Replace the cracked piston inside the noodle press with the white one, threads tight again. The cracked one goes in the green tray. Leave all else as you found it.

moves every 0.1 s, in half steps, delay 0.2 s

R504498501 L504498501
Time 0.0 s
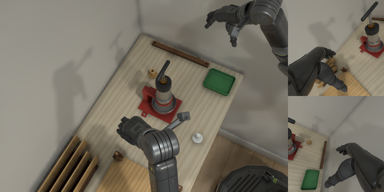C564 R553707407500600500431500573096t515488623i521606624m504606625r487607622l472604602e618720383 L485715319500600500569500427096t515512623i521394624m504394625r487393622l472396602e511722247

hold
Li501500500r500511501l500502501
Li502500500m501500500r500542494l502524507
Li502500500m502500500r502563467l506554496
Lr503550448l507561468
Ll505538455
Ll501511465
Ll500500486
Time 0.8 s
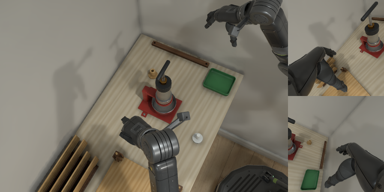C564 R553707407500600500431500573096t515488623i521606624m504606625r487607622l472604602e618720383 L486715319500600500569500427096t515512623i523394624m506394625r489457590l477451597e511722247

L502496498r500500495l501500495
Ll501499497
Ri501500500r500489501l500498501 Lr500500498l501500498
Ri502500500m501500500r500458494l502476507 Lr500500499l500499499
Ri502500500m502500500r502437467l506446496
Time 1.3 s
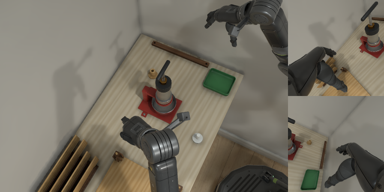C564 R553707407500600500431500573096t515488623i521606624m504606625r487607622l472604602e618720383 L485715319500600500569500427096t515512623i523394624m506394625r490460567l479462561e511722247

Rm502500500r503450448l507439468
Rl505462455
Rl501489465
Rl500500486
Rr500501495l501500495
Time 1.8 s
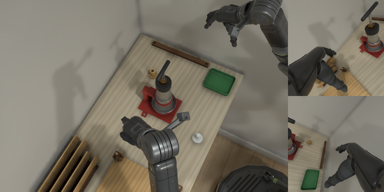C564 R553707407500600500431500573096t515488623i523606624m506606625r490540575l479538577e618720383 L485715318500600500569500427096t515512623i523394624m506394625r490460566l479461560e511722247

Rl501501497 B500503499
Rl500501497 B499513496
Rr500500499l500501499 L502498498 B499525491
B499536487
R492496488 B498546484
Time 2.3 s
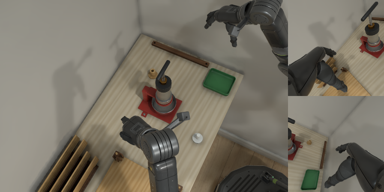C564 R553708407500600500432500573096t515488623i523606624m506606625r490541567l479539560e617720381 L485715319500600500568500427096t515512623i523394624m506394625r490460566l479461560e509722246

B498553482
B498556481
B498556481
B498552482
B499546484
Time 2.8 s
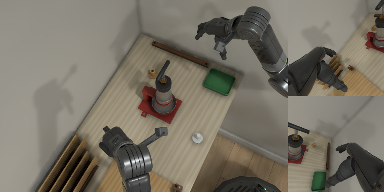C564 R542707393500600500436500577096t515488623i523606624m506606625r490540566l479539560e605720365 L469715309500600500564500423096t515512623i523394624m506394625r490460566l479461560e490722236

B499537487
B499526491
B499514495
hold
hold
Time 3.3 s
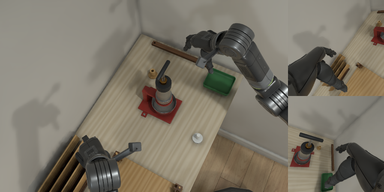C564 R532707382501600500440500580096t515488623i523606624m506606625r490540566l479539560e595720351 L455715302501600500560500420096t515512623i523394624m506394625r490460566l479461560e472722229

hold
hold
hold
hold
hold
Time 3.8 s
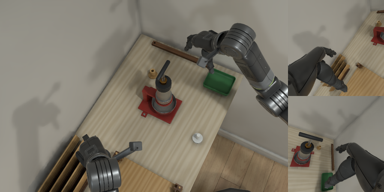C564 R533707383500600500441500580096t515488623i523606624m506606625r490540566l479539560e594720350 L455715303500600500560500420096t515512623i523394624m506394625r490460566l479461560e471722229

hold
hold
R504490499 L504490499
R503474496e493480491 L503476496e505488509
R503456496e492462486 L503458496e508474515
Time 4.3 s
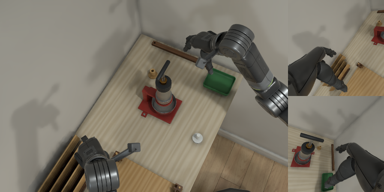C564 R533707382500600500440500580096t515488623i523606624m506606625r490540566l479539560e594720350 L455715302500600500560500420096t515512623i523394624m506394625r490460566l479461560e471722228

R503446496e491452484 L504446499e511464518
R504452501e492456486 L504450501e509464516
R504464501e494464487 L504462503e510472514
R502482502e496480489 L502480502e509484506
Re497494491 Le505498505
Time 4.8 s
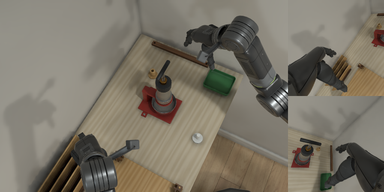C564 R532698382500600500440500580096t515488623i523606624m506606625r490540566l479539560e592711348 L455706302500600500560500420096t515512623i523394624m506394625r490460566l479461560e473716232

L502500498
hold
hold
hold
R505502495502486502500t500504501i500493501m500496500e513508508 L511506516511494498500t500496501i500505501m500504500e499508492
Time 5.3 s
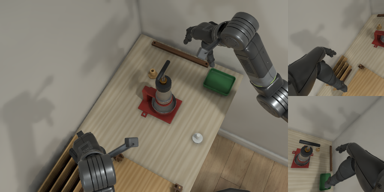C564 R532696382500600500440500580096t515488623i523606624m506606625r490540566l479539560e591709346 L455704302500600500560500420096t515512623i523394624m506394625r490460566l479461560e474714233

R506510491504472503500t500505501m500495500e527518519 L520520538523486494500t500495501m500505500e503522484
R507520485505454505500m500495500e548528528 L534538565538480490500e508550487
R507524481507440509500t500503501m501500500e561530535 L543550582550476490500
R515524484506432511500t500509502i500496501m500497501r500500499l500500499e578524542 L549558594558476494500
R521518494504430511500t500503500i501500500m500498500r500499500e580514540 L549556594558478496500e548610516
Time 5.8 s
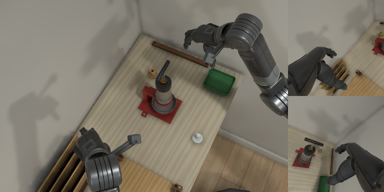C564 R532698380499600502428497569092t515492624i523599625m506602625r490540566l479539560e596712349 L457707309503599514566508425094t515508624i523399625m506398625r490460566l479461560e475718231

R530512505502430511500t500505501i500497501m500497500r500500499e566510530 L549556594554486495500
R532508514502432513500t500512501i500494501m500493500r500500497l500501498e546510518 L547552591548496490500
R530504517500442512500t500498500i500501500m500499500r500501500l500500501 L541546590532516479500
R522502512501458508500t500494499r500500501l500500501 L537538590518538467500
R513500506499476504500i500505499 L536534589507552459500
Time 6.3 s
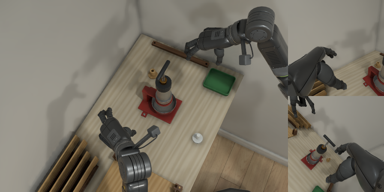C564 R537703380488599503402488518080t515501626i523595626m506597626r490540565l479539559e612716357 L469721334504582556577534445093t515507624i523399625m506399625r490460566l479461560e485742234

L534530587501554456500
Rt500499499 L532526585495552459500
L533524583493550460500
L532520572494542466500
L529516558495534473500
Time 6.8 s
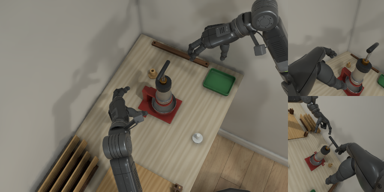C564 R539703382485599500401485498087t515495625i524598626m506598626r490540566l479539559e614716358 L479730356551570551560514421093t515507624i523399625m506399625r490460566l479461560e490741249

L519506534495522483500
L510498512
hold
hold
hold
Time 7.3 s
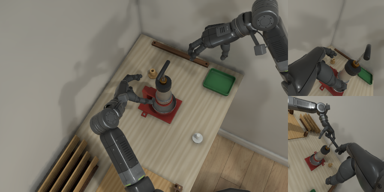C564 R539703382485599500401485499088t515495624i524598626m506598626r490540566l479539559e615716358 L485734368574559532539500408093t515507624i523399625m506399625r490460566l479461560e495730265

hold
hold
R502496498
L503496496
R503496496
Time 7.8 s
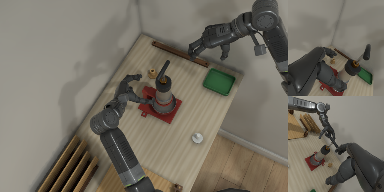C564 R539703382485599500401485499088t515495624i524598626m506598626r490540566l479539559e615716358 L485734368574559532540500408093t515507624i523399625m506399625r490460566l479461560e495730265

hold
hold
L514500502t500497500i501501500m500501500
L529504509t500493500i501505500m500505500
L548510516i500505500
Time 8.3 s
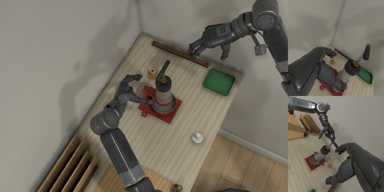C564 R540703382485599500401485499088t515495624i524598626m506598626r490540566l479539559e615716358 L485733368574559532540500408093t515507624i523400625m506399625r490460566l479461560e495730265

L557514522t500494500i500505500m500505500
L559512522t500493500i500505500m500505500
L552510519t500493500i500505500m500505500
L542504515t500494500i500505500m500505500
L533504512t500494500i500505500m500505500
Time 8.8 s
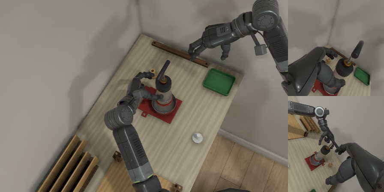C564 R540703382485599500401485499088t515495624i524598626m506598626r490540566l479539559e615716358 L496736373574559532540500408075t515497624i524408625m506406625r490460566l479461560e498734267

L517498505t500495500i500505500m501505500
L508498499t500495500i500505500m501505500
Lt500495500i500505500m500505500
Li500505500m500505500
Lt500501500i500505500m500505500
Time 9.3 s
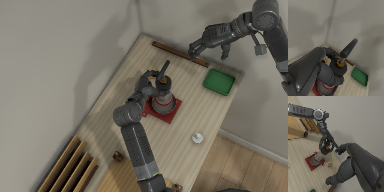C564 R540703382485599500401485499088t515495624i524598626m506598626r490540566l479539559e615716358 L502737375574559532540500408059t515488624i524416625m507414625r490460566l479461560e501736268

L502498498502496500500t499500500i500501500m500501500
L503498496500484500500t500486499i499506500m500506499r500499498l500500498
L503498492500472500500t502472495i499512499m499511498r500500497l500500497
R497498495 L504498490500462500500t504463491i499517498m499516496r500500497e492532464
R492498497 L503498492500458500500i498517497m499517495r500500497l501499497
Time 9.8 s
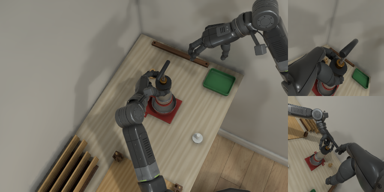C564 R540703382485599500401485499088t515495624i524598626m506598626r490540566l479539559e615716358 L502737375572559537546500411054t514487624i524419626m507417625r490460565l479461559e501738267

R480502497 L505498493502456500500t506464491i498520497m499520495r500500497
R470502497 L505498493502456500500r500500497l501499498e507530481
R464504496 L505498493502454500500r500500497l500500498e512526488
R464502496 L505498493500454500500e519522497
R464504496 L507498493500454498500r500499497l500500498e516514503
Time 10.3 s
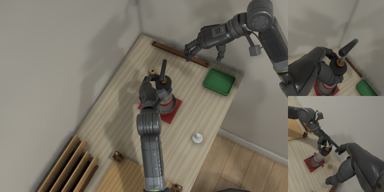C564 R534704381485599499401485499088t515495624i523598626m506598626r490540566l479539559e611715357 L502737375553559561576500434052t515485624i524419626m506418625r490460560l479460554e501747259

R462504496e483486495 L507498493500458498500e504502503
R462504496e490482498 L505496495500464500500e497492506
R464502496e488480498 L505496495500474500500t504464490r499499499l500499499
R470502495 L503496496500486500500
R479500494
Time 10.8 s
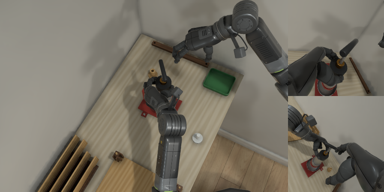C564 R526705381485599499401485499088t515495624i523598626m506598626r490540566l479539559e608712356 L503737375532559574592500461052t515485624i524419626m506418625r491459557l479460552e503748259

R489500496 L501496496m500518495r500499499l500499499
hold
hold
R503496496
hold
hold
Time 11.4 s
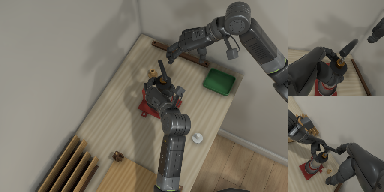C564 R522706381485599500401485499088t515495624i523598626m506598626r490540566l479539559e606710355 L503737375529559576593500464052t515485624i524419626m507418625r490458556l478458551e504748260

hold
R501496494
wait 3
R503508496 Lt503472494i498515498m499514497r500499500
R503518496 Lt501490499i499505500m500505499
R502532498 Lt500501500i500499500m500499500r500501500
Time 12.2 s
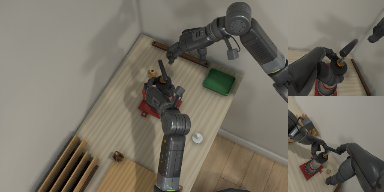C564 R522706381485599500401485499088t515495624i523598626m506598626r490540566l479539559e606710355 L503737375529559576593500464052t515485624i524419626m507418625r490458556l478458551e504748260

R500540500 Lt500501500i500499500m500499500r500501500
R493538505 Lt500501500i500498500m500498500
R482532509 Lt500502500i500498500m500498500
R464516508 Lt500506500i500495500m500495500r500500501l500501501
R451506504 L500498498500502500500t500508500i500493500m500493500r500502503
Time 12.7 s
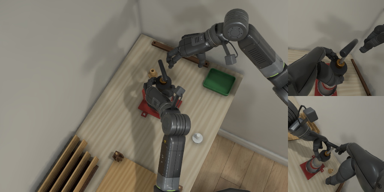C564 R522713381485599500401485499088t515495624i523598626m506598626r490540566l479539559e607716355 L503737375529559576593500464057t515488625i524416626m506415626r490458556l478458551e504748260

R445496489 L498498498500506500500t500505500i500496500m500496500r500501506l501502505
R450496469 L498498498500508500500i500500499m500500499l501501504
R464496447i501506498 L496496497500510500500i500502500m500503500r500500503
R485496435i502506498 L498496498500510500500r500500502l500500502
R515496436i503505499 L499494496502510500500i500501500r500500502
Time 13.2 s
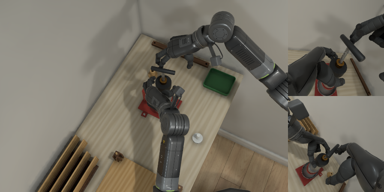C564 R512716381485599499401485499085t515495624i522594626m506598626r490540566l479539559e600712351 L503737375531559574592500461070t515495625i524411626m506410625r490459562l479460555e503748260

R539496448 L502494498502510500500r500500502l500500502
R555496473i502500500 L502494498500512500500t500499500r500500502l500500502
R561496498i501497501e545518520 L502496500500512500500r500500502
R555496524i500497501e545502522 L500496500500510500500
R544496542i499497501m500495500 L500498500500510500500
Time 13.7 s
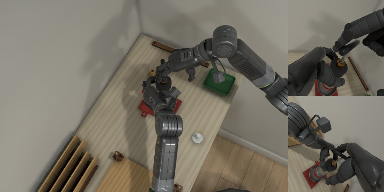C564 R515715369484599500401484499091t515495624i525602624m506601625r490540566l479539559e603720352 L502737374538559572588500453068t515495625i524413625m506412625r490460565l478460558e501747258

R521496554 L500494500500510500500l501501501
R498498560m498495500e497466508 L500498500500510500500
R471498552 L500498500500510500500
R454498535m498500500 L498498500500510500500
R442498506m498501500 L498494500500510500500e487486496
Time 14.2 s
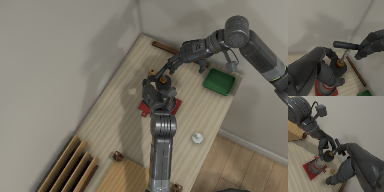C564 R522715378484599500401484498087t515495624i524598626m508596625r490540566l479539559e609717355 L503736375544559568584500445067t515494625i524413625m506412625r490460566l479461560e499745258

R444498482 L498494498500510500500
R457496456i500505499m500502500 L498496498500510500500
R472494440i501506498m501502500 L499498496500510500500
R497494435i502506498 L501494496502510500500
R523494439i502503499 L500494498502510500500
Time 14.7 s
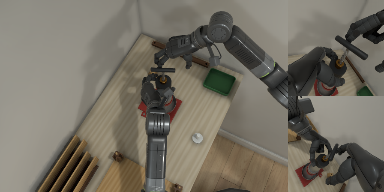C564 R511715380485599499401485499085t515495624i522595626m505597625r490540566l479539559e601710352 L502736375550559564579500438067t515494625i524413625m506412625r490460566l479461560e496742257

R548496459i502501500 L502494500500512500500
R560498482i502499501 L502496500500512500500
R559498508i501498501 L502496500500510500500
R554496529i500497501 L502498500500508500500
R534496548i499498500m500495500 L502496500500508500500
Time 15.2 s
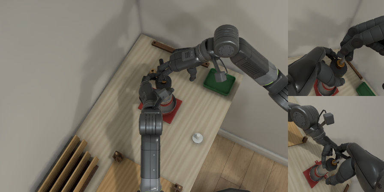C564 R516715369484599500401484499091t515495624i524601625m506602625r490540566l479539559e605718353 L502735375556558559573500431067t515494625i524413625m506412625r490460566l479461560e495741257

R514496559m499494500 L502496500500506500500
R486498558m498495501 L502496500500504500500
R464498547
R448498522m498500500
R442498496m498502500
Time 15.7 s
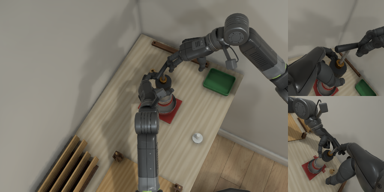C564 R522714379484599499401484498086t515495624i524599625m508596625r490540566l479539559e609716356 L502735375559558556569500427067t515494625i524413625m506412625r490460566l479461560e494739257

R446496471
R460496451m500502500
R482494438i502505500m501502500
R507496434i502504500
R535496447
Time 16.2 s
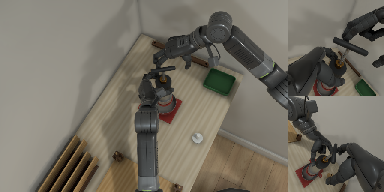C564 R510714379485599499401485499086t515495624i522596625m505597625r490540566l479539559e600710352 L502735375559558555568500427067t515494625i524413625m506412625r490460566l479461560e494739257

R552498466
R560496492i501498500
R558498514 L502498500
R547496534i500498500m500495500
R533496544m499494500
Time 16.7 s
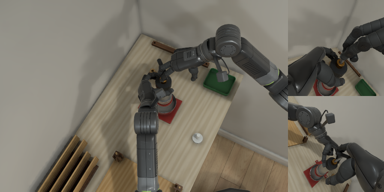C564 R517714369484599500401484499091t515495624i524600625m506602625r490540566l479539559e606718354 L502735375559558556568500427067t515494625i524413625m506412625r490460566l479461560e494739257

R518494538
R509490520m498497500
R502474500
R500458490
R500450488m500501500
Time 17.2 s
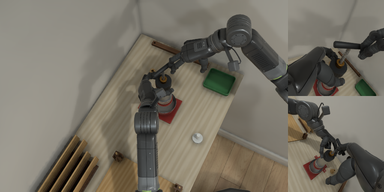C564 R524713376485599500401485498087t515495624i524598625m507596625r490540566l479539559e610717356 L502735375559558555568500427067t515494625i524413625m506412625r490460566l479461560e494739257

R501454492m500502500
R503468496m501502500
hold
hold
hold
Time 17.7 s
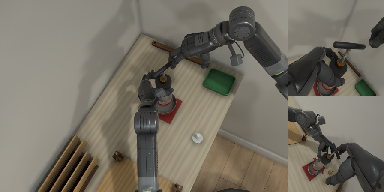C564 R524704375485599500401485499088t515495624i524598625m506598625r490540566l479539559e608711356 L502735375559558556568500427067t515494625i524413625m506412625r490460566l479461560e494739257

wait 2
R508498499t500504500i499496500m500497500 Lt500498500i500503500m500503500
R516498503t500510500i499491500m500491500 Lt500496500i500505500m500505500
R527496509t500513500i500487500m500488500 Li500505500m500505500
R534496512t500513500i500488500m500488500 Lt500496500i500505500m500505500
R540496513t500512500i500488500m500488500 Lt500496500i500501500m500501500
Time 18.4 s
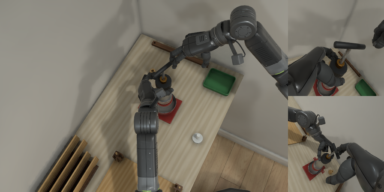C564 R525704375485599500401485499079t515500624i523594625m507594625r490540566l479539559e609711356 L502735375559558555568500427063t515493625i524415625m506415626r490460566l479461560e494739257

R541496511t500511500i500489500m500488500 L503498496500498500500t500496500i500499500
R541494511i500496500m500497500r500500499l500500499e531500511 L505498497500492500500t500500499i500501500m500501500
R537496510t500499500i500499500m500499500r500500501l501500500 L505498495500482500500t501488499i499508500m500508499r500500499l500500499
R533498510t500502500i500498500m500498500 L507498495500472502500t502475496i499516499m499515497r500500497l500500497
R527502507500498498500t500510499i500493500m500493499r500500499l500500499 L507498493500462500500t503465492i498519497m499519495
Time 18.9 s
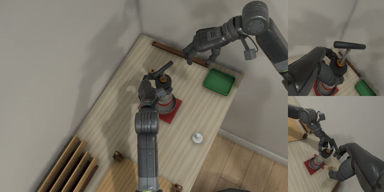C564 R533703379484599500401484499043t515518624i524576625m507576625r490540566l478539559e615713359 L502735375558558557570500428057t515489624i524416625m506416626r490460566l479461560e494740257

R514506500501498496500t500501500i500498500m500498500r499500500l500500501 L507498493500458500500r500500497l501500497
R505512495501498494500t500506499i500497499m500496499r500500499l500499500 L507498493500456500500t502465491i498521497m500521495r500500497l501499497
R497514493499498492500t500496500i500502500m500501500r500500501l500500501 L509498493500456500500
R495514491499498492500 L509496493500458500500m500520495r500500497l500500498
R495512491501498494500m500502501 L507494493500462500500i498520496r500500497l500500498
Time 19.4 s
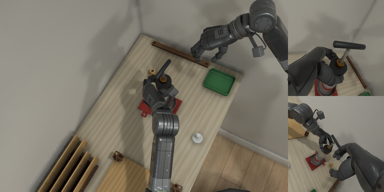C564 R539705381487599500401487498036t515522624i524573625m507573625r490540566l479539560e619714360 L502735375538559571588500452052t515486624i524419626m506418625r490460562l479461556e499745258

R497514491501498494500 L507488495500470500500e522498524
R497514491501496494500 L505474497500482500500r499499498l500499498e506486521
R497514491499496492500 L501458494e485470514
R495514491499498492500 L490450488500502500500e467462503
R493514493501498492500 L475448480500508500500r500499499l500499499
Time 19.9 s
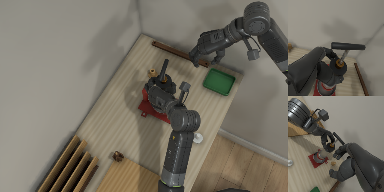C564 R538709380492600500400492496040t515519624i524574625m507574625r490540566l479539560e617714359 L503734375517559579598500478052t514486624i524420625m507419626r490460558l479460552e506746264

R491516492501498494500 L448466461500514500500
R487516492501498494500 L427482443500522500500
R465522490 L412492430500526500500t505464490r500499499
R441526490 L411492428500526500500
R422530491 L427494439502522500500
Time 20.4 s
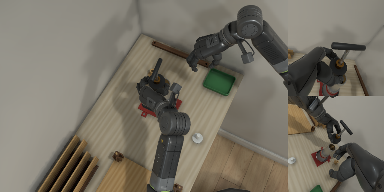C564 R536713378499600500400499493040t515519624i524574625m507574625r490540566l479539560e615714359 L495725368524559577596500471052t514486624i524420625m507419626r490458557l478459551e496741258

R418532492 L445496454502516500500
R418532492 L474498475500510500500
R422530495502500500500 L491496490
R430528496
R438526495
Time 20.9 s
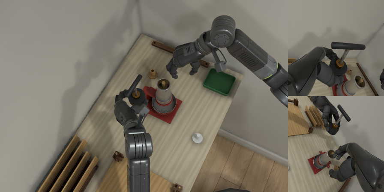C564 R518721376500600499400500493040t515519624i524574625m507574625r490540566l479539560e603712353 L479725355536559573589500455052t515486624i524420625m507419626r490458556l478459551e487740242

R452518496
R466512496
R484504497
hold
hold
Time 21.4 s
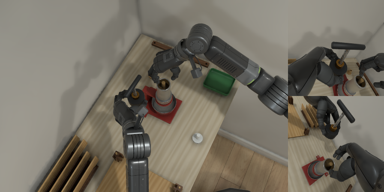C564 R504727376500600500400500493040t515519624i524574625m507574625r490540566l479539560e592707347 L479724355536559572589500455052t515486624i524420625m507419626r490458556l478459551e486740242

hold
hold
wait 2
R506498501
hold
hold
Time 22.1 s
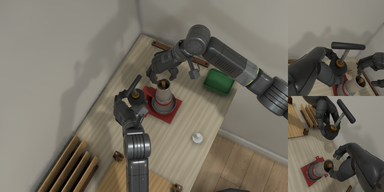C564 R503728375500600500400500493040t515519624i524574625m507574625r490540566l479539560e591706346 L479724355536559572589500455052t515486624i524420625m507419626r490458556l478459551e486740242

hold
R504504499t500503500i500497500m500497500
R504512499t500505500i500495500m500495500
R504520499i500495500m500495500
R504524501498500500500t500503500i500495500m500495500
R504526501t500503501i500495500m500495500
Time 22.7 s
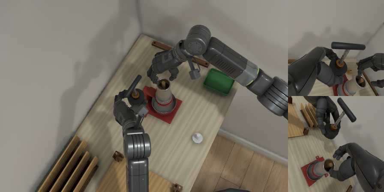C564 R503729376500600500400500493035t515522624i524571625m507572625r490540566l479539560e591707346 L479724355536559572589500455052t515486624i524420625m507419626r490458556l478459551e486740242

R504526501i500495500m500495500
R504518499t500504500i500495500m500495500
R504508499t500506500i500495500m500495500
Rt500506500i500495500m500495500
Ri500495500m500495500
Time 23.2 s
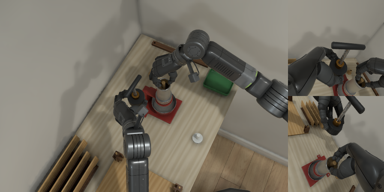C564 R503735376500600499400500493022t515526625i524564625m507564625r490540566l479539560e592711346 L479724355536559572589500455052t515486624i524420625m507419626r490458556l478459551e486740242

Rt500507499i500495500m500494500 L502498500
Rt500508499i500494500m500494500
Rt500508499i500494500m500494500
Rt500502499i500498499m500498499
R504498499t500507498i499496498m499495497r500500499l500500499
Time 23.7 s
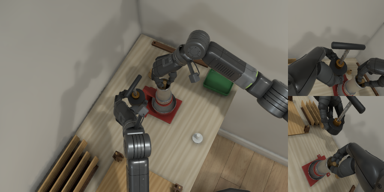C564 R503735376500600499400500493008t515532625i524556626m507556626r490540566l479539560e592711346 L479724355536559572589500455052t515486624i524420625m507419626r490458556l478459551e486740242

R506496499t501514496i498494497m499493496r500500497l501500497
R504486499t502518494i498492497m499492496
R504474499r500500497l501501497
R502458498t502518494i498491497m499490496r500500497l501500497
R504448499t501517494r500500497
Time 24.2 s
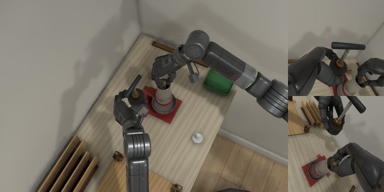C564 R503735376500600499400500493005t515534624i524554625m506555625r490540564l479539558e592711346 L479724355536559572589500455052t515486624i524420625m507419626r490458556l478459551e486740242

R506440499m500490495r500500497l500500498
R512438502t501514495m500493496r500500497l500500498
R538448513l500500498
R566466528500502500500r500501498l500501498
R596496543500512500500
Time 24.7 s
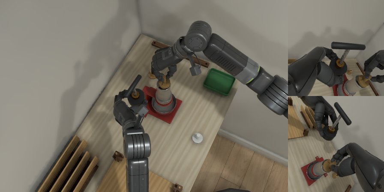C564 R504723376500600499400500493004t515535624i524554626m506554626r490540560l479540554e591703346 L479724355536559572589500455052t515486624i524420625m507419626r490458556l478459551e486740242

R609522551500524500500t501516494m500492496r499501498l500501499e594566546
R615554554500538500500t501517494i497491496r499501499l500501499e606582542
R613572554500550500500
R609584549498554500500r500502499l500501499
R611584549498556500500
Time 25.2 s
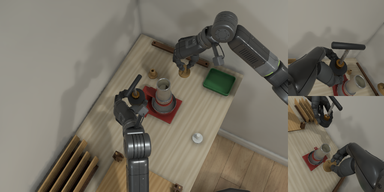C564 R525724387500600500400500508004t515535624i524554626m506554625r490541557l479541552e609714356 L479724355536559572589500455052t515486624i524420625m507419626r490458556l478459551e486740242

R612584545500556500500
R614582544500556498500
R605582536500550498500
R592582532500544500500
R560584518500528500500
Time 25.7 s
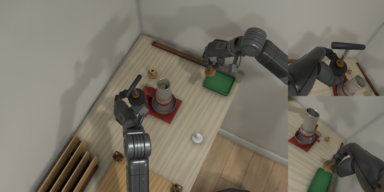C564 R552745399499600500415500553004t515535624i523555625m506554625r490543556l478542551e635734357 L479724355536559572589500455052t515486624i524420625m507419626r490458556l478459551e486740242

R529584509500514500500
R508586501
R502584498
R501568496
R500550498
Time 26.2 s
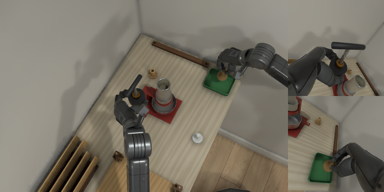C564 R565766404499600500429500570004t515535624i523555625m506554625r490543556l478542551e648744352 L479724355536559572589500455052t515486624i524420625m507419626r490458556l478459551e486740242

R500528498
R500518498
hold
hold
hold
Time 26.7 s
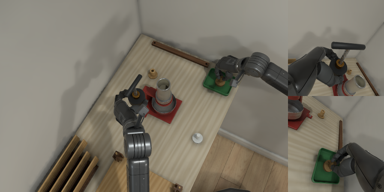C564 R565778404499600500429500570004t515535624i523555625m506554625r490543556l478542551e649748349 L479724355536559572589500455052t515486624i524420625m507419626r490458556l478459551e486740242

hold
hold
Rt500516495i498490496
R498496498
hold
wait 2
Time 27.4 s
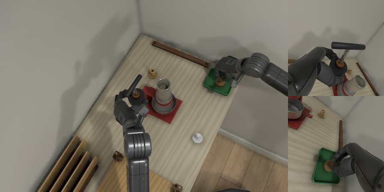C564 R565779404499600500429500570004t515535624i524554625m506554625r490543556l478542551e649748348 L479724355536559572589500455052t515486624i524420625m507419626r490458556l478459551e486740242

R500496498t500508498i499495498m500496498
Rt500500499i500499500m500499500
Rt500499500i500501500m500501500
R500496498t500499500i500502500m500502500
Rt500499500i500503500m500503500
R500492498t500498500i500503500m500503500
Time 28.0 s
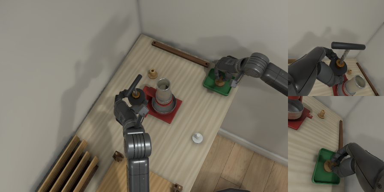C564 R565779404499600500429500570007t515533624i524555626m506554626r490543556l478542551e649748349 L479724355536559572589500455052t515486624i524420625m507419626r490458556l478459551e486740242

R500480498t500493500i500510500m500511500r500499502l500499503
R500460498t500488500i500514500m500515500r500498506
R501440496t500488500i500514500m500515500r500499505l501498506
R498428487500496500500t500493500l500499504
R487434457500482500500t500498500r500500502l500500503
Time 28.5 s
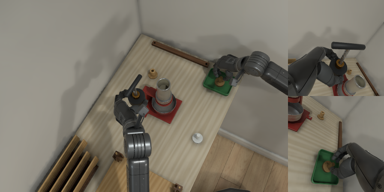C564 R565775404499600500429500570025t515526625i524566626m506566626r490542559l478541553e648747349 L479724355536559572589500455052t515486624i524420625m507419626r490458556l478459551e486740242

R475452421500466498500r500500502l500500502
R462466388500452500500r500500502
R455474373498444500500r500500502
R452482368498442500500r500500502l501500501
R448486367498440500500
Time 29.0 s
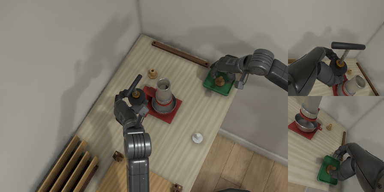C564 R560762391500600501416499555040t515519624i524574626m506575626r490541563l478540558e648744351 L479724355536559572589500455052t515486624i524420625m507419626r490458556l478459551e486740242

R445498373500442500500r500499501
R442508378500442500500r500499501l500499501
R439516382498442500500
R440520388498442500500
R451530408498452502500
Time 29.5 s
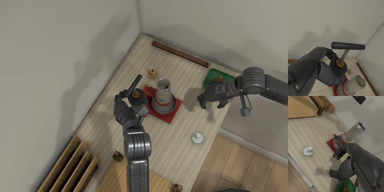C564 R546761357500600500400500504040t515519624i524574626m506575626r490540566l479539559e637747349 L479724355536559572589500455052t515486624i524420625m507419626r490458556l478459551e486740242

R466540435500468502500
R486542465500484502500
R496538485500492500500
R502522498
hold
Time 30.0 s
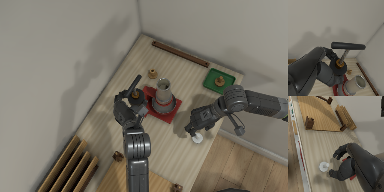C564 R537769340500600500404500474040t515519625i524574626m506575626r490540566l479539560e630751346 L479724355536559572589500455052t515486624i524420625m507419626r490458556l478459551e486740242

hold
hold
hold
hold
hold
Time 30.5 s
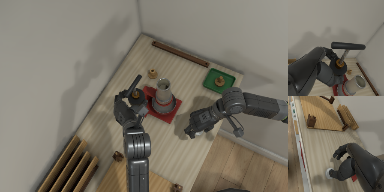C564 R537772340500600500404500473040t515519624i524574626m506575626r490540566l479539560e631752345 L479724355536559572589500455052t515486624i524420625m507419626r490458556l478459551e486740242

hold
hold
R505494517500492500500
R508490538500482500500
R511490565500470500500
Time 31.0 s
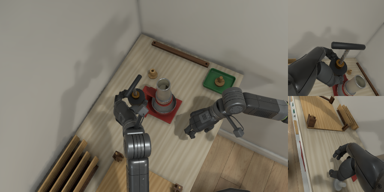C564 R537772340500600500404500473040t515519624i524574626m506575626r490540566l479539560e631752345 L479724355536559572589500455052t515486624i524420625m507419626r490458556l478459551e486740242

R512496575500462500500
R511502569500464502500
R508504550500472502500
R506504525
R503500509500494500500
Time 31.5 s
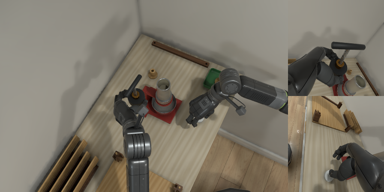C564 R538771354500600500413500450040t515519625i524574626m506575626r490540566l479539560e629745349 L479725355536559572589500455052t515486624i524420625m507419626r490458556l478459551e486740242

hold
hold
R502498498
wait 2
R504500501
hold
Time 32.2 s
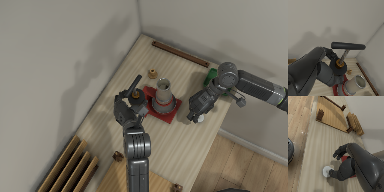C564 R539772357500600499417500445040t515519625i524574626m506575626r490540566l479539560e627744350 L479724355536559572589500455052t515486624i524420625m507419626r490458556l478459551e486740242

hold
hold
R503500507
R505500517
R506502523
R504502523
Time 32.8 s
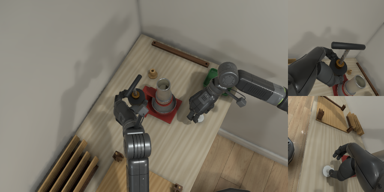C564 R539772358500600499417500445040t515519624i524574626m506575626r490540566l479539560e627744350 L479724355536559572589500455052t515486624i524420625m507419626r490458556l478459551e486740242

R504500515
hold
R502498498
hold
hold
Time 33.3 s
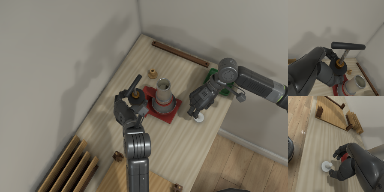C564 R540773362500600499417500445040t515519625i524574626m506575626r490540566l479539560e627743351 L479724355536559572589500455052t515486624i524420625m507419626r490458556l478459551e486740242

R502504498t500506500i500494500m501494500
R500512498
R500522498i500494500m500494500
R500526498502500500500t500505500i500494500m500494500
R500526498t500504500i500494500m500494500
R500522498t500505500i500494500m500494500
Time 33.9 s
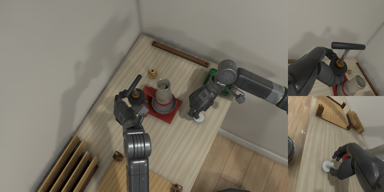C564 R540776362500600499417500445028t515525625i524568626m506568626r490540566l479539560e627744350 L479724355536559572589500455052t515486624i524420625m507419626r490458556l478459551e486740242

R502512498t500505500i500494500m500494500
R502504498t500505500i500494500m500494500
Rt500505500i500493500m500494500
Rt500505500i500493500m500494500
Rt500503500i500493499m500493499
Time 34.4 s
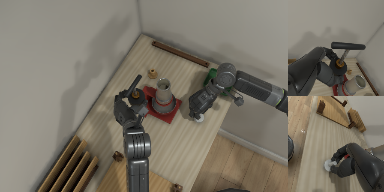C564 R539780362500600500417500445011t515532625i524558626m506559626r490540566l479539560e627745349 L479724355536559572589500455052t515486624i524420625m507419626r490458556l478459551e486740242

Rt501505498i499497498m500497498
Rt501513495i498496497m499496496r500500498l500501498
Rt502520493i497494497m499494496r500500497l501500497
R502494498i498492497m499492496l501501497
R502488498t502516494r500500497l501501497
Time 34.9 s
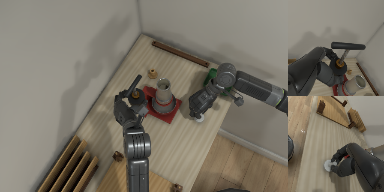C564 R539780362500600500417500445005t515535624i524555625m506556625r490540565l478539559e627745349 L479724355536559572589500455052t515486624i524420625m507419626r490458556l478459551e486740242

R502470500t502515495i498490496r500500497
R500448500l500500498
R500424498r500500497l500500498
R500406498
R496394501500506500500r500501497l500501498
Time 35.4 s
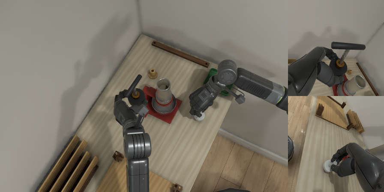C564 R539774362500600500417500445004t515536624i524555625m506556625r490540561l479540555e627744350 L479724355536559572589500455052t515486624i524420625m507419626r490458556l478459551e486740242

R487388504500516500500
R470376509500534500500
R455366515500548500500r500501499l500501498
R446362519500556500500e449418516
R441366522500558500500e443410511
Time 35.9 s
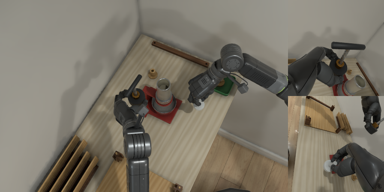C564 R535746364500600500409500458004t515536624i524555625m506556625r490541557l479541552e623733355 L479724355536559572589500455052t515486624i524420625m507419626r490458556l478459551e486740242

R435386523500550500500r499501499
R429416526500536500500
R420456531500520500500
R415486532502508500500
R422506529
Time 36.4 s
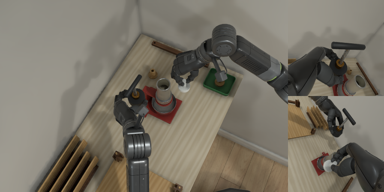C564 R519720370501600499400501497004t515536624i524555625m506556625r490542556l478542551e608713356 L479724355536559572589500455052t515486624i524420625m507419626r490458556l478459551e486740242

R437514524
R463518514502500502500
R487518506
R502514502
hold
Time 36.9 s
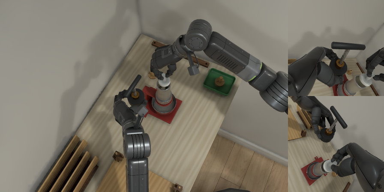C564 R503721376501600500400501499004t515536624i524555625m506556625r490542556l478542551e592701347 L479724355536559572589500455052t515486624i524420625m507419626r490458556l478459551e486740242

hold
hold
hold
R504500499
R504504501
R502510500
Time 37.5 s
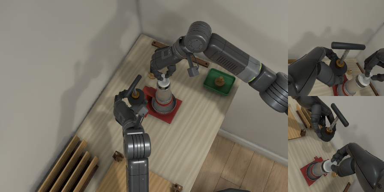C564 R503723376500600500400500499004t515536624i524555625m506556625r490542556l478542551e592702347 L479724355536559572589500455052t515486624i524420625m507419626r490458556l478459551e486740242

R500514498
R500514498
R502514498
R504516499
R504520499
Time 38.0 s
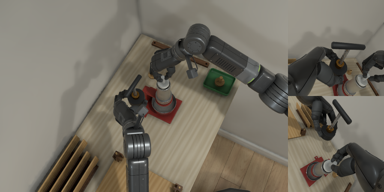C564 R502726376500600500400500499004t515536624i524555625m506556625r490542556l478542551e592704347 L479724355536559572589500455052t515486624i524420625m507419626r490458556l478459551e486740242

R504526499
R504532499
R504534499
R504528499
R502518498
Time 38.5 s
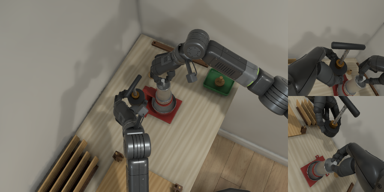C564 R503734376501600500400501499004t515536624i524555625m506556625r490542556l478542551e593709347 L479724355536559572589500455052t515486624i524420625m507419626r490458556l478459551e486740242

R502510498
R504504499
hold
hold
Rt501516494m500493497r500501500
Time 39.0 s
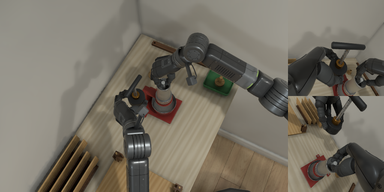C564 R503736376500600500400500499004t515535624i524554625m506555625r490542556l478542551e593711347 L479724355536559572589500455052t515486624i524420625m507419626r490458556l478459551e486740242

hold
Rt501508497i499496498m500496498
R502502498t500500501i500499500m499500500r500499500
Rt500499500i500501500m500501500
Rt500499500i500502500m500502500
R504498499t500499499i500503500m500503500
R504494499t500498500i500503500m500503500
R504480499t500492500i500510500m500510500r500499503l500499503
R504462499i500510500r500499504
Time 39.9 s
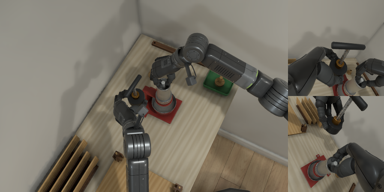C564 R502737376500600500400500499009t515533624i524556625m506557625r490542556l478542551e593711347 L479725355536559572589500455052t515486624i524420625m507419626r490458556l478459551e486740242

R516448503500498502500t500496500m501508500r500497504l501498506
R537442508500494502500i499503500m501502500r500499506l500499503
R566440519500492502500 L510498504
R591442528499488504500l500500502 L520498514
R604444532499486506500r500500502e576496543 L540500529
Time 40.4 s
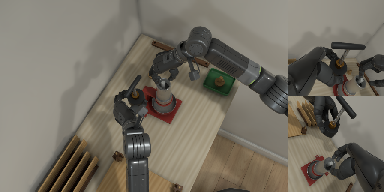C564 R505728377500600500400500497026t515526624i524567625m506568625r490539562l478540556e595707349 L479724355536559572589500455052t515486624i524420625m507419626r490458556l478459551e486740242

R610444535499486506500e574494539 L561500547500498500500
R604438532499486504500r500500501l500500502 L577502560498496500500
R595436528499486504500 L580502564
R572434520499488504500l501500501 L575504559
R543436509l501499501 L566510552500498500500
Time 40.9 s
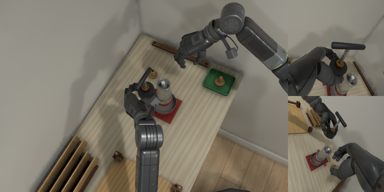C564 R528714385495600500401496487026t515526624i523567625m507567625r490540566l478540558e611707358 L489725364536559572590500456052t515486624i524420625m507419626r490458556l478459551e491741251

R516452501 L547518534
R503474496 L524528516
L506530503e505510495
R499496496 L500526498
L501514496
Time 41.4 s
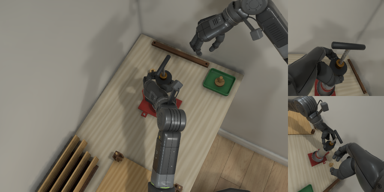C564 R538702388494600499402493481026t515526624i523567625m507567625r490540566l479539560e615700360 L503729375535559572590499457052t515486624i524420625m507419626r490458556l478459551e500742262

L501506496
hold
hold
hold
hold
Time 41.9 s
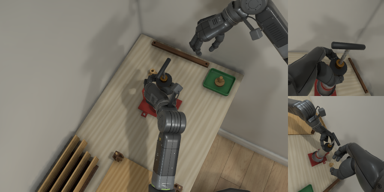C564 R538702388494600499402494481026t515526624i523567625m507567625r490540566l479539560e615700360 L503733375535559573590499457052t515486624i524420625m507419626r490458556l478459551e500744260

R499498496
L499496496
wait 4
L500502498
L501506496498500502500
L501508496
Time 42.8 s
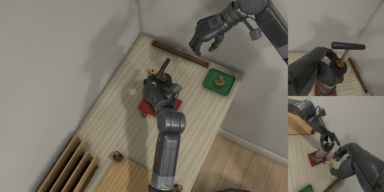C564 R538702388494600499402494481026t515526624i523567625m507567625r490540566l479539560e615700360 L503733375535559573590499457052t515486624i524420625m507419626r490458556l478459551e500744260

L501506496
L500506498
L502504498
L503506496
L502506498
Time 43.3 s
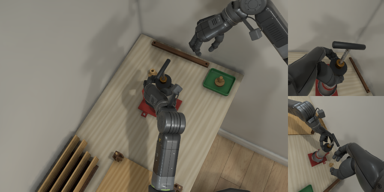C564 R537702388494600499402494481026t515526624i523567625m507567625r490540566l479539560e615700360 L502735375534560572590500457052t516486624i524420625m507419625r490458556l478459551e500744260

L500506498500510500500
L500506500498520500500
L498506502498532500500
L498506502498538500500
L497506504498544500500
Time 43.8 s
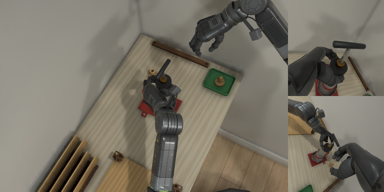C564 R538702387494600499402494481026t515526624i523567625m507567625r490540566l479539560e615700360 L502736375538560570588500452052t517486624i524420625m507419625r490458556l478459551e499744259

L497504504498544500500
L497504504500544500500i498518497m498518496
L497506504500544500500
L500504502500538500500
L500504502498528500500
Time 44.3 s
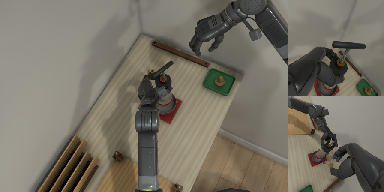C564 R537702387494600499402494481026t515526624i523567625m507567625r490540566l479539560e615700360 L502736375560561553566500425052t517486624i524420625m506419625r490458556l478459551e494737258

L502504500498514500500
L502504498498506500500
L502504498t500464490m500518496
hold
hold
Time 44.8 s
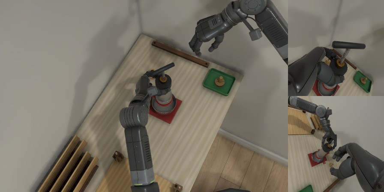C564 R537702387494600499402494481026t515526624i523567625m507567625r490540566l479539560e615700360 L502736375569560540550501413052t517486624i524420625m505419625r490458556l478459551e494734261

L500498498500500500500
hold
hold
hold
L500496498
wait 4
Lt500464490
hold
hold
R487498496t500497500i500503500m500503500 Lt500471493i499514498m500514497
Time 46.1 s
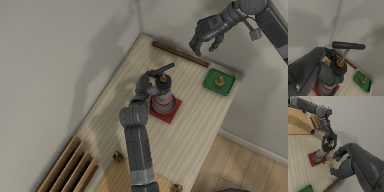C564 R538702388494600499402494481026t515526624i523567625m507567625r490540566l479539560e615700360 L502735375569561540550500413052t516487624i524420625m506419625r490458556l478459551e494733262

R468500495t500492500i500508500m500508500 L500498498t500488499i500506500m500506499
R446500493t500487500i500513500m500514500 Lt500501500i500499500m500499500
R432500493t501484500i500516500m500516500 Lt500501500i500499500
R426500492t501482500i500517500m500517500 Lt500501500i500498500m500498500
R426502492t500482500i500517500m500517500 Lt500501500i500498500m500498500
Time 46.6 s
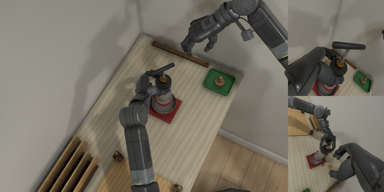C564 R530702387494600499402494481046t514516624i523578625m507578625r490540566l479539560e610698358 L502735376569561540550500413056t515489624i524419625m506418626r490458556l478459551e494733262

R440510494t500487500i500512500 L503502496500498500500t500504500i500495500m500495500r500500501l500500501
R456520495 L503506496500494500500t500508500i500493500m500494500r500500503l500501503
R478532496 L505506497498488500500t500505500i500496500m500496500r500501503
R494540497 L505502497500486500500t500501500m500499500r500502507l501502505
R515538496 L505500497500484500500l500500504
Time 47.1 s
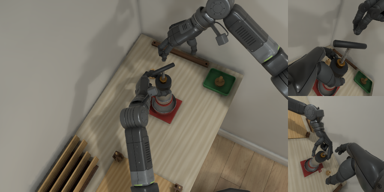C564 R515705386494600499402494481087t515495624i524598625m507597625r490540566l479539560e597689350 L502736375568560542552500415068t516495624i524412625m506412626r490458558l478459553e494734261

R528528493 L505500497500484500500r500500504l500500503
R538514478 L507498497500484500500r500500502l500500502
R543506463 L505498497500484500500r500500502
R532502445 L505498495500484500500
R511500437i502498500 L505498495500482500500l500500501
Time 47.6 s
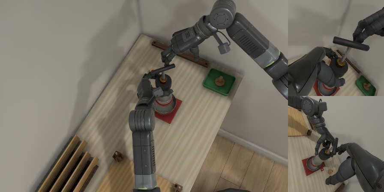C564 R519713384494600500402494482089t515495624i522600625m507598625r490540566l479539560e602700354 L502737375562560550563500422068t516495624i524412625m506412626r490460565l478460558e493737258

R482498440i502499500 L503500494500484500500
R459498454 L501500496500484500500
R443500476i501501500m500502500 L501500496502484500500
R437502499i500501500m501505500 L501498496502484500500
R447502525 L503500496500484498500
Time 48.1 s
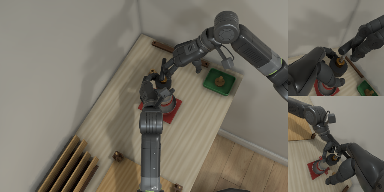C564 R518713372493600499402493482086t515495624i524597625m506595625r490540566l479539560e605708355 L502737375554560558573500432068t516495624i524412625m506412626r490460566l478460559e494740257

R464500545m499505500 L502500498500484498500
R493498556m499504500 L504500499500484500500
R517498556 L507496497500482500500e506506503
R541496546m499500500 L507496497500484500500
R554498527 L507498497500484500500
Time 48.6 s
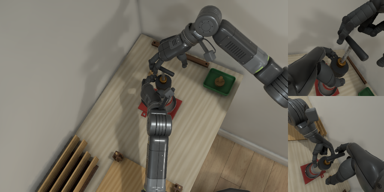C564 R509714380494600499402494481090t515495625i524598625m507601625r490540566l479539560e594697349 L502737375546560566582500443068t516495624i524412625m506412626r490460566l478460559e496743257

R560498502m499498500 L506500499500484502500
R560498480i499495501m500498500e559552534 L507500497500484500500
R548498455i500493502m500498500e550548527 L509498497502484500500
R527498440i501494502e530540513 L505498497502482500500
R495500436i502496501e504526499 L505498497500484500500
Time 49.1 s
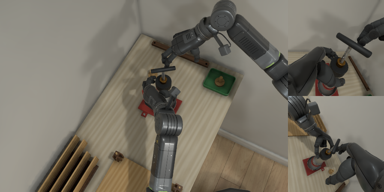C564 R520714383494600500402494482090t515495625i522600625m506600625r490540566l479539560e603702354 L502738375536559572589499455068t516495624i524412625m506412626r490460566l478460559e499745258

R471500444i502499500 L501500496500484500500
R451500463 L501500496500484500500
R440502484i500503500 L501500496500484500500
R439502512i500503500 L501498496500484500500
R452502534i500502499m500505499 L500500498500484500500
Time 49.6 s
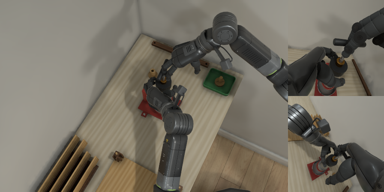C564 R517713372493600499402493482085t515495625i524595626m506595626r490540566l479539560e605708355 L503738375526559576595500468068t516495624i524412625m506412626r490460566l478460559e502747260

R475500551m500505499 L502500498502486500500
R502498557 L504498499502490500500
R530496552m499501500 L504496499500494500500
R549496537
R558498516m498499501
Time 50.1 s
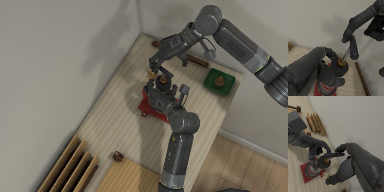C564 R509714381494600499402494481089t515495625i524598625m508601625r490540566l479539560e594696349 L502738374517559579598500479068t516495624i524412625m506412626r490460566l478460559e506748262

R560498492i499496501m499498500
R554498467i499494502m500498500
R540498446i500493502
R511500437
R484500438i502498501
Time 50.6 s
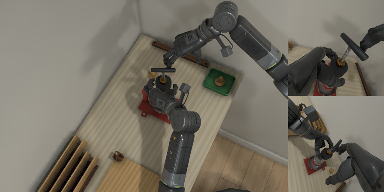C564 R521714382494600500402494482089t515495625i522599625m506599625r490540566l479539560e604704355 L503738375517559579598500479068t516495624i524412625m506412626r490460566l478460559e506748263

R457500452i502500500
R444500472i501502500
R438502497i500502499
R444502521i500502499m501505500
R462500544
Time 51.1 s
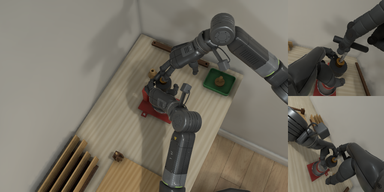C564 R515714372493600499402493482085t515495625i524597626m507595625r490540566l479539560e603708354 L503738375517559579598500479068t516495624i524412625m506412626r490460566l478460559e506748263

R486498557i500501500m499504500
R513498555
R529496545m498501500
R526496527m498499500
R516490513m498498500
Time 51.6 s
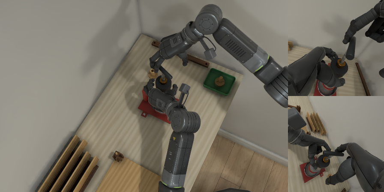C564 R510715382494600499402494481090t515495625i524598625m507601625r490540566l479539560e594696349 L502738375517559579598500479068t516495624i524412625m506412626r490460566l478460559e506748263

R502474498m500498500
R495456493i499497501
R495448491i499497501m501499500
R499454494i500499500
R501472494
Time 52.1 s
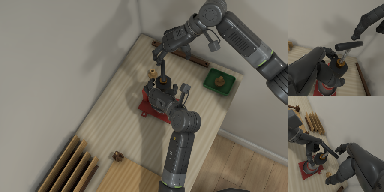C564 R511709385494600499402494482088t515495625i524598626m506599625r490540566l479539560e594691348 L503738375517559579598500479068t516495624i524412625m506412626r490460566l478460559e506748263

hold
R503498496i500501500
R504498499
hold
hold
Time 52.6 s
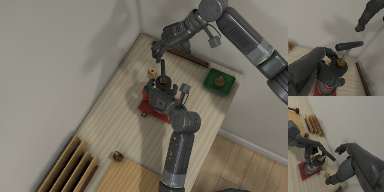C564 R511705385494600499402494481088t515495625i524598626m506599625r490540566l479539560e591684345 L503738375517559579598500479068t516495624i524412625m506412626r490460566l478460559e506748263

hold
hold
R505500497 L502498498
hold
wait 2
R517496497 Lt499497500i499503500m500503500
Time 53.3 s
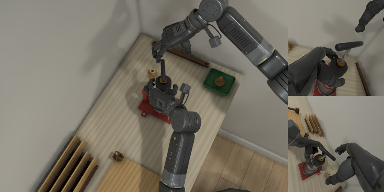C564 R511705385494600499402494482088t515495625i524598626m506599625r490540566l479539560e592685345 L503738375517559579598500479068t516495624i524412625m506412626r490460566l478460559e506748263

R531494499 Lt499494500i499505500m500505500
R550494502 Li500505500m500505500
R562492503e556540542 Lt500495500i500505500m500505500
R570492504 Lt500496500i500505500m501500500
R572490504 Lt500496500i500499500
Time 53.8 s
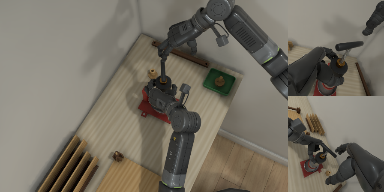C564 R517704385494600500402494482088t515495625i524598626m506599625r490540566l479539560e597690350 L503738375517559579598500479059t515490624i524416625m506416626r490460566l478460559e506748263

R570490504 L502498498500504500500t501494500i500503500m500504499
R566490503 L500496498500512500500t501481498i499510499m499512498r500500498l501500498
R554492503 L498498500500524500500t502470494i499518498m499519496r500500497
R540494503 L496498499500534500500t503466491i499520497m500520495l501499497
R522494500 L496498499500538500500t503465491i499521497m500521495r500500497
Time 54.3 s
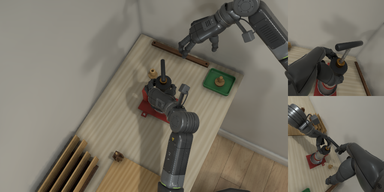C564 R535702387494600500402494482088t515495625i524598626m506599625r490540566l479539560e613700359 L503738375523559577596500472053t515486624i524418625m506417625r490460564l479460558e504747261

L496498501502540500500r500500497l500500498e461478477
L496498501502542500500r500500497l500500498
L498498502500542500500t502465490m499519495r500500497l500500498
L500498502500538500500
L500496502500534500500t501464490r500499497l500499498
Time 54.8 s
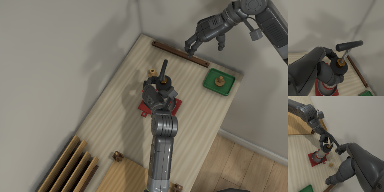C564 R538702387494600499402494481088t515495625i524598626m506599625r490540566l479539560e615700360 L502738375544559567583500445052t516486625i524419625m506419625r490460560l479460554e497744257

L500496502500530498500
L500496502500526498500
L502496500500524500500i499519497r499499499l500499498
L502496500500522500500
L502496500500518500500
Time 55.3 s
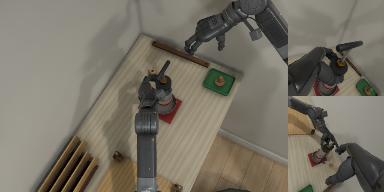C564 R538702387494600499402494481088t515495625i524598626m506599625r490540566l479539560e615700360 L502738375560559554567500426052t516487625i524419625m505419625r490459557l478459552e493738256

L504496501500516500500t499463489m501517496r500499499
hold
Lt496463489m501515497r500499499
hold
hold
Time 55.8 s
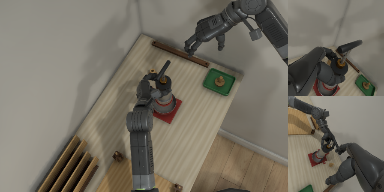C564 R538702387494600499402494481088t515495625i524598626m506599625r490540566l479539560e615700360 L501738375565559549560500420052t519487625i523420625m505421624r490457556l478458550e492736257

R507498495 L505496497t497480497i500509499m500508499
R514496492 L503496496t501500500i500501500m500501500
R520492489 Lt500501500i500499500m500499500
R523490486 L501496494t500501500i500499500m500499500
R525490484 L488494486t499501500i500498500m500498500
R525490484 L470492475t500502500i500498500m500498500
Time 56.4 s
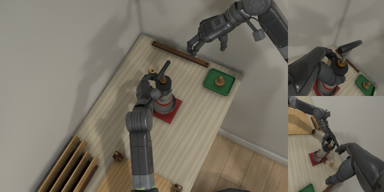C564 R540701386494600499402494482088t515495625i524598626m506599625r490540566l479539560e616701360 L501738375565559548559500419056t520490625i523418625m505419624r490457556l478458550e492736257

R525490484 L453488464t498508499i500492500m501492500r500502504l500502503
R521490483 L444484458t497511499i500487500m501487501r500501504l500501503
R523492484 L437476453t497514500i500485501m501483501r500503504l501502506
R523490486 L435470452t498510500i500493500m501489500r500501505l501501503
R520492487 L444470458t499505500i500498500m500496500r500500504l501502503
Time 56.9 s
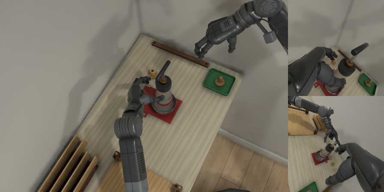C564 R546699383494600499402494482088t515495625i524598626m506599625r490540566l479539560e621704362 L492736368566559547558500419077t517499624i523406625m506407625r490459559l478459553e489735253

R516492491 L459476469i501500499r500499503l501501503
R509496493 L479486482t499500500i501495498m500501500r500500502l500500503
Lr500500502l500500502
hold
Lr500500501
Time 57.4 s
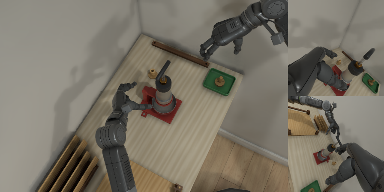C564 R549698381494600499402494482088t515495625i524598626m506599625r490540566l479539560e624705362 L482731361566559547558500419090t515506624i524403627m506401625r490460565l479461559e485732248

hold
hold
hold
R500496498
hold
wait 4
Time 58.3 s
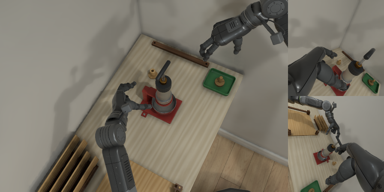C564 R549698381494600499402494481088t515495625i524598626m506599625r490540566l479539560e623705362 L482731361566559547558500419090t515506624i524403627m506401625r490460566l479461559e485732248

hold
hold
hold
hold
hold
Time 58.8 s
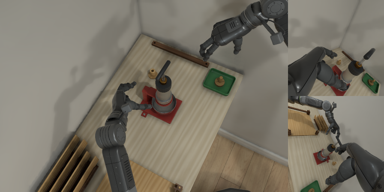C564 R549698381494600499402494481088t515495625i524598626m506599625r490540566l479539560e623705362 L482731361566559547558500419090t515506624i524403627m506401625r490460566l479461559e485732248

done
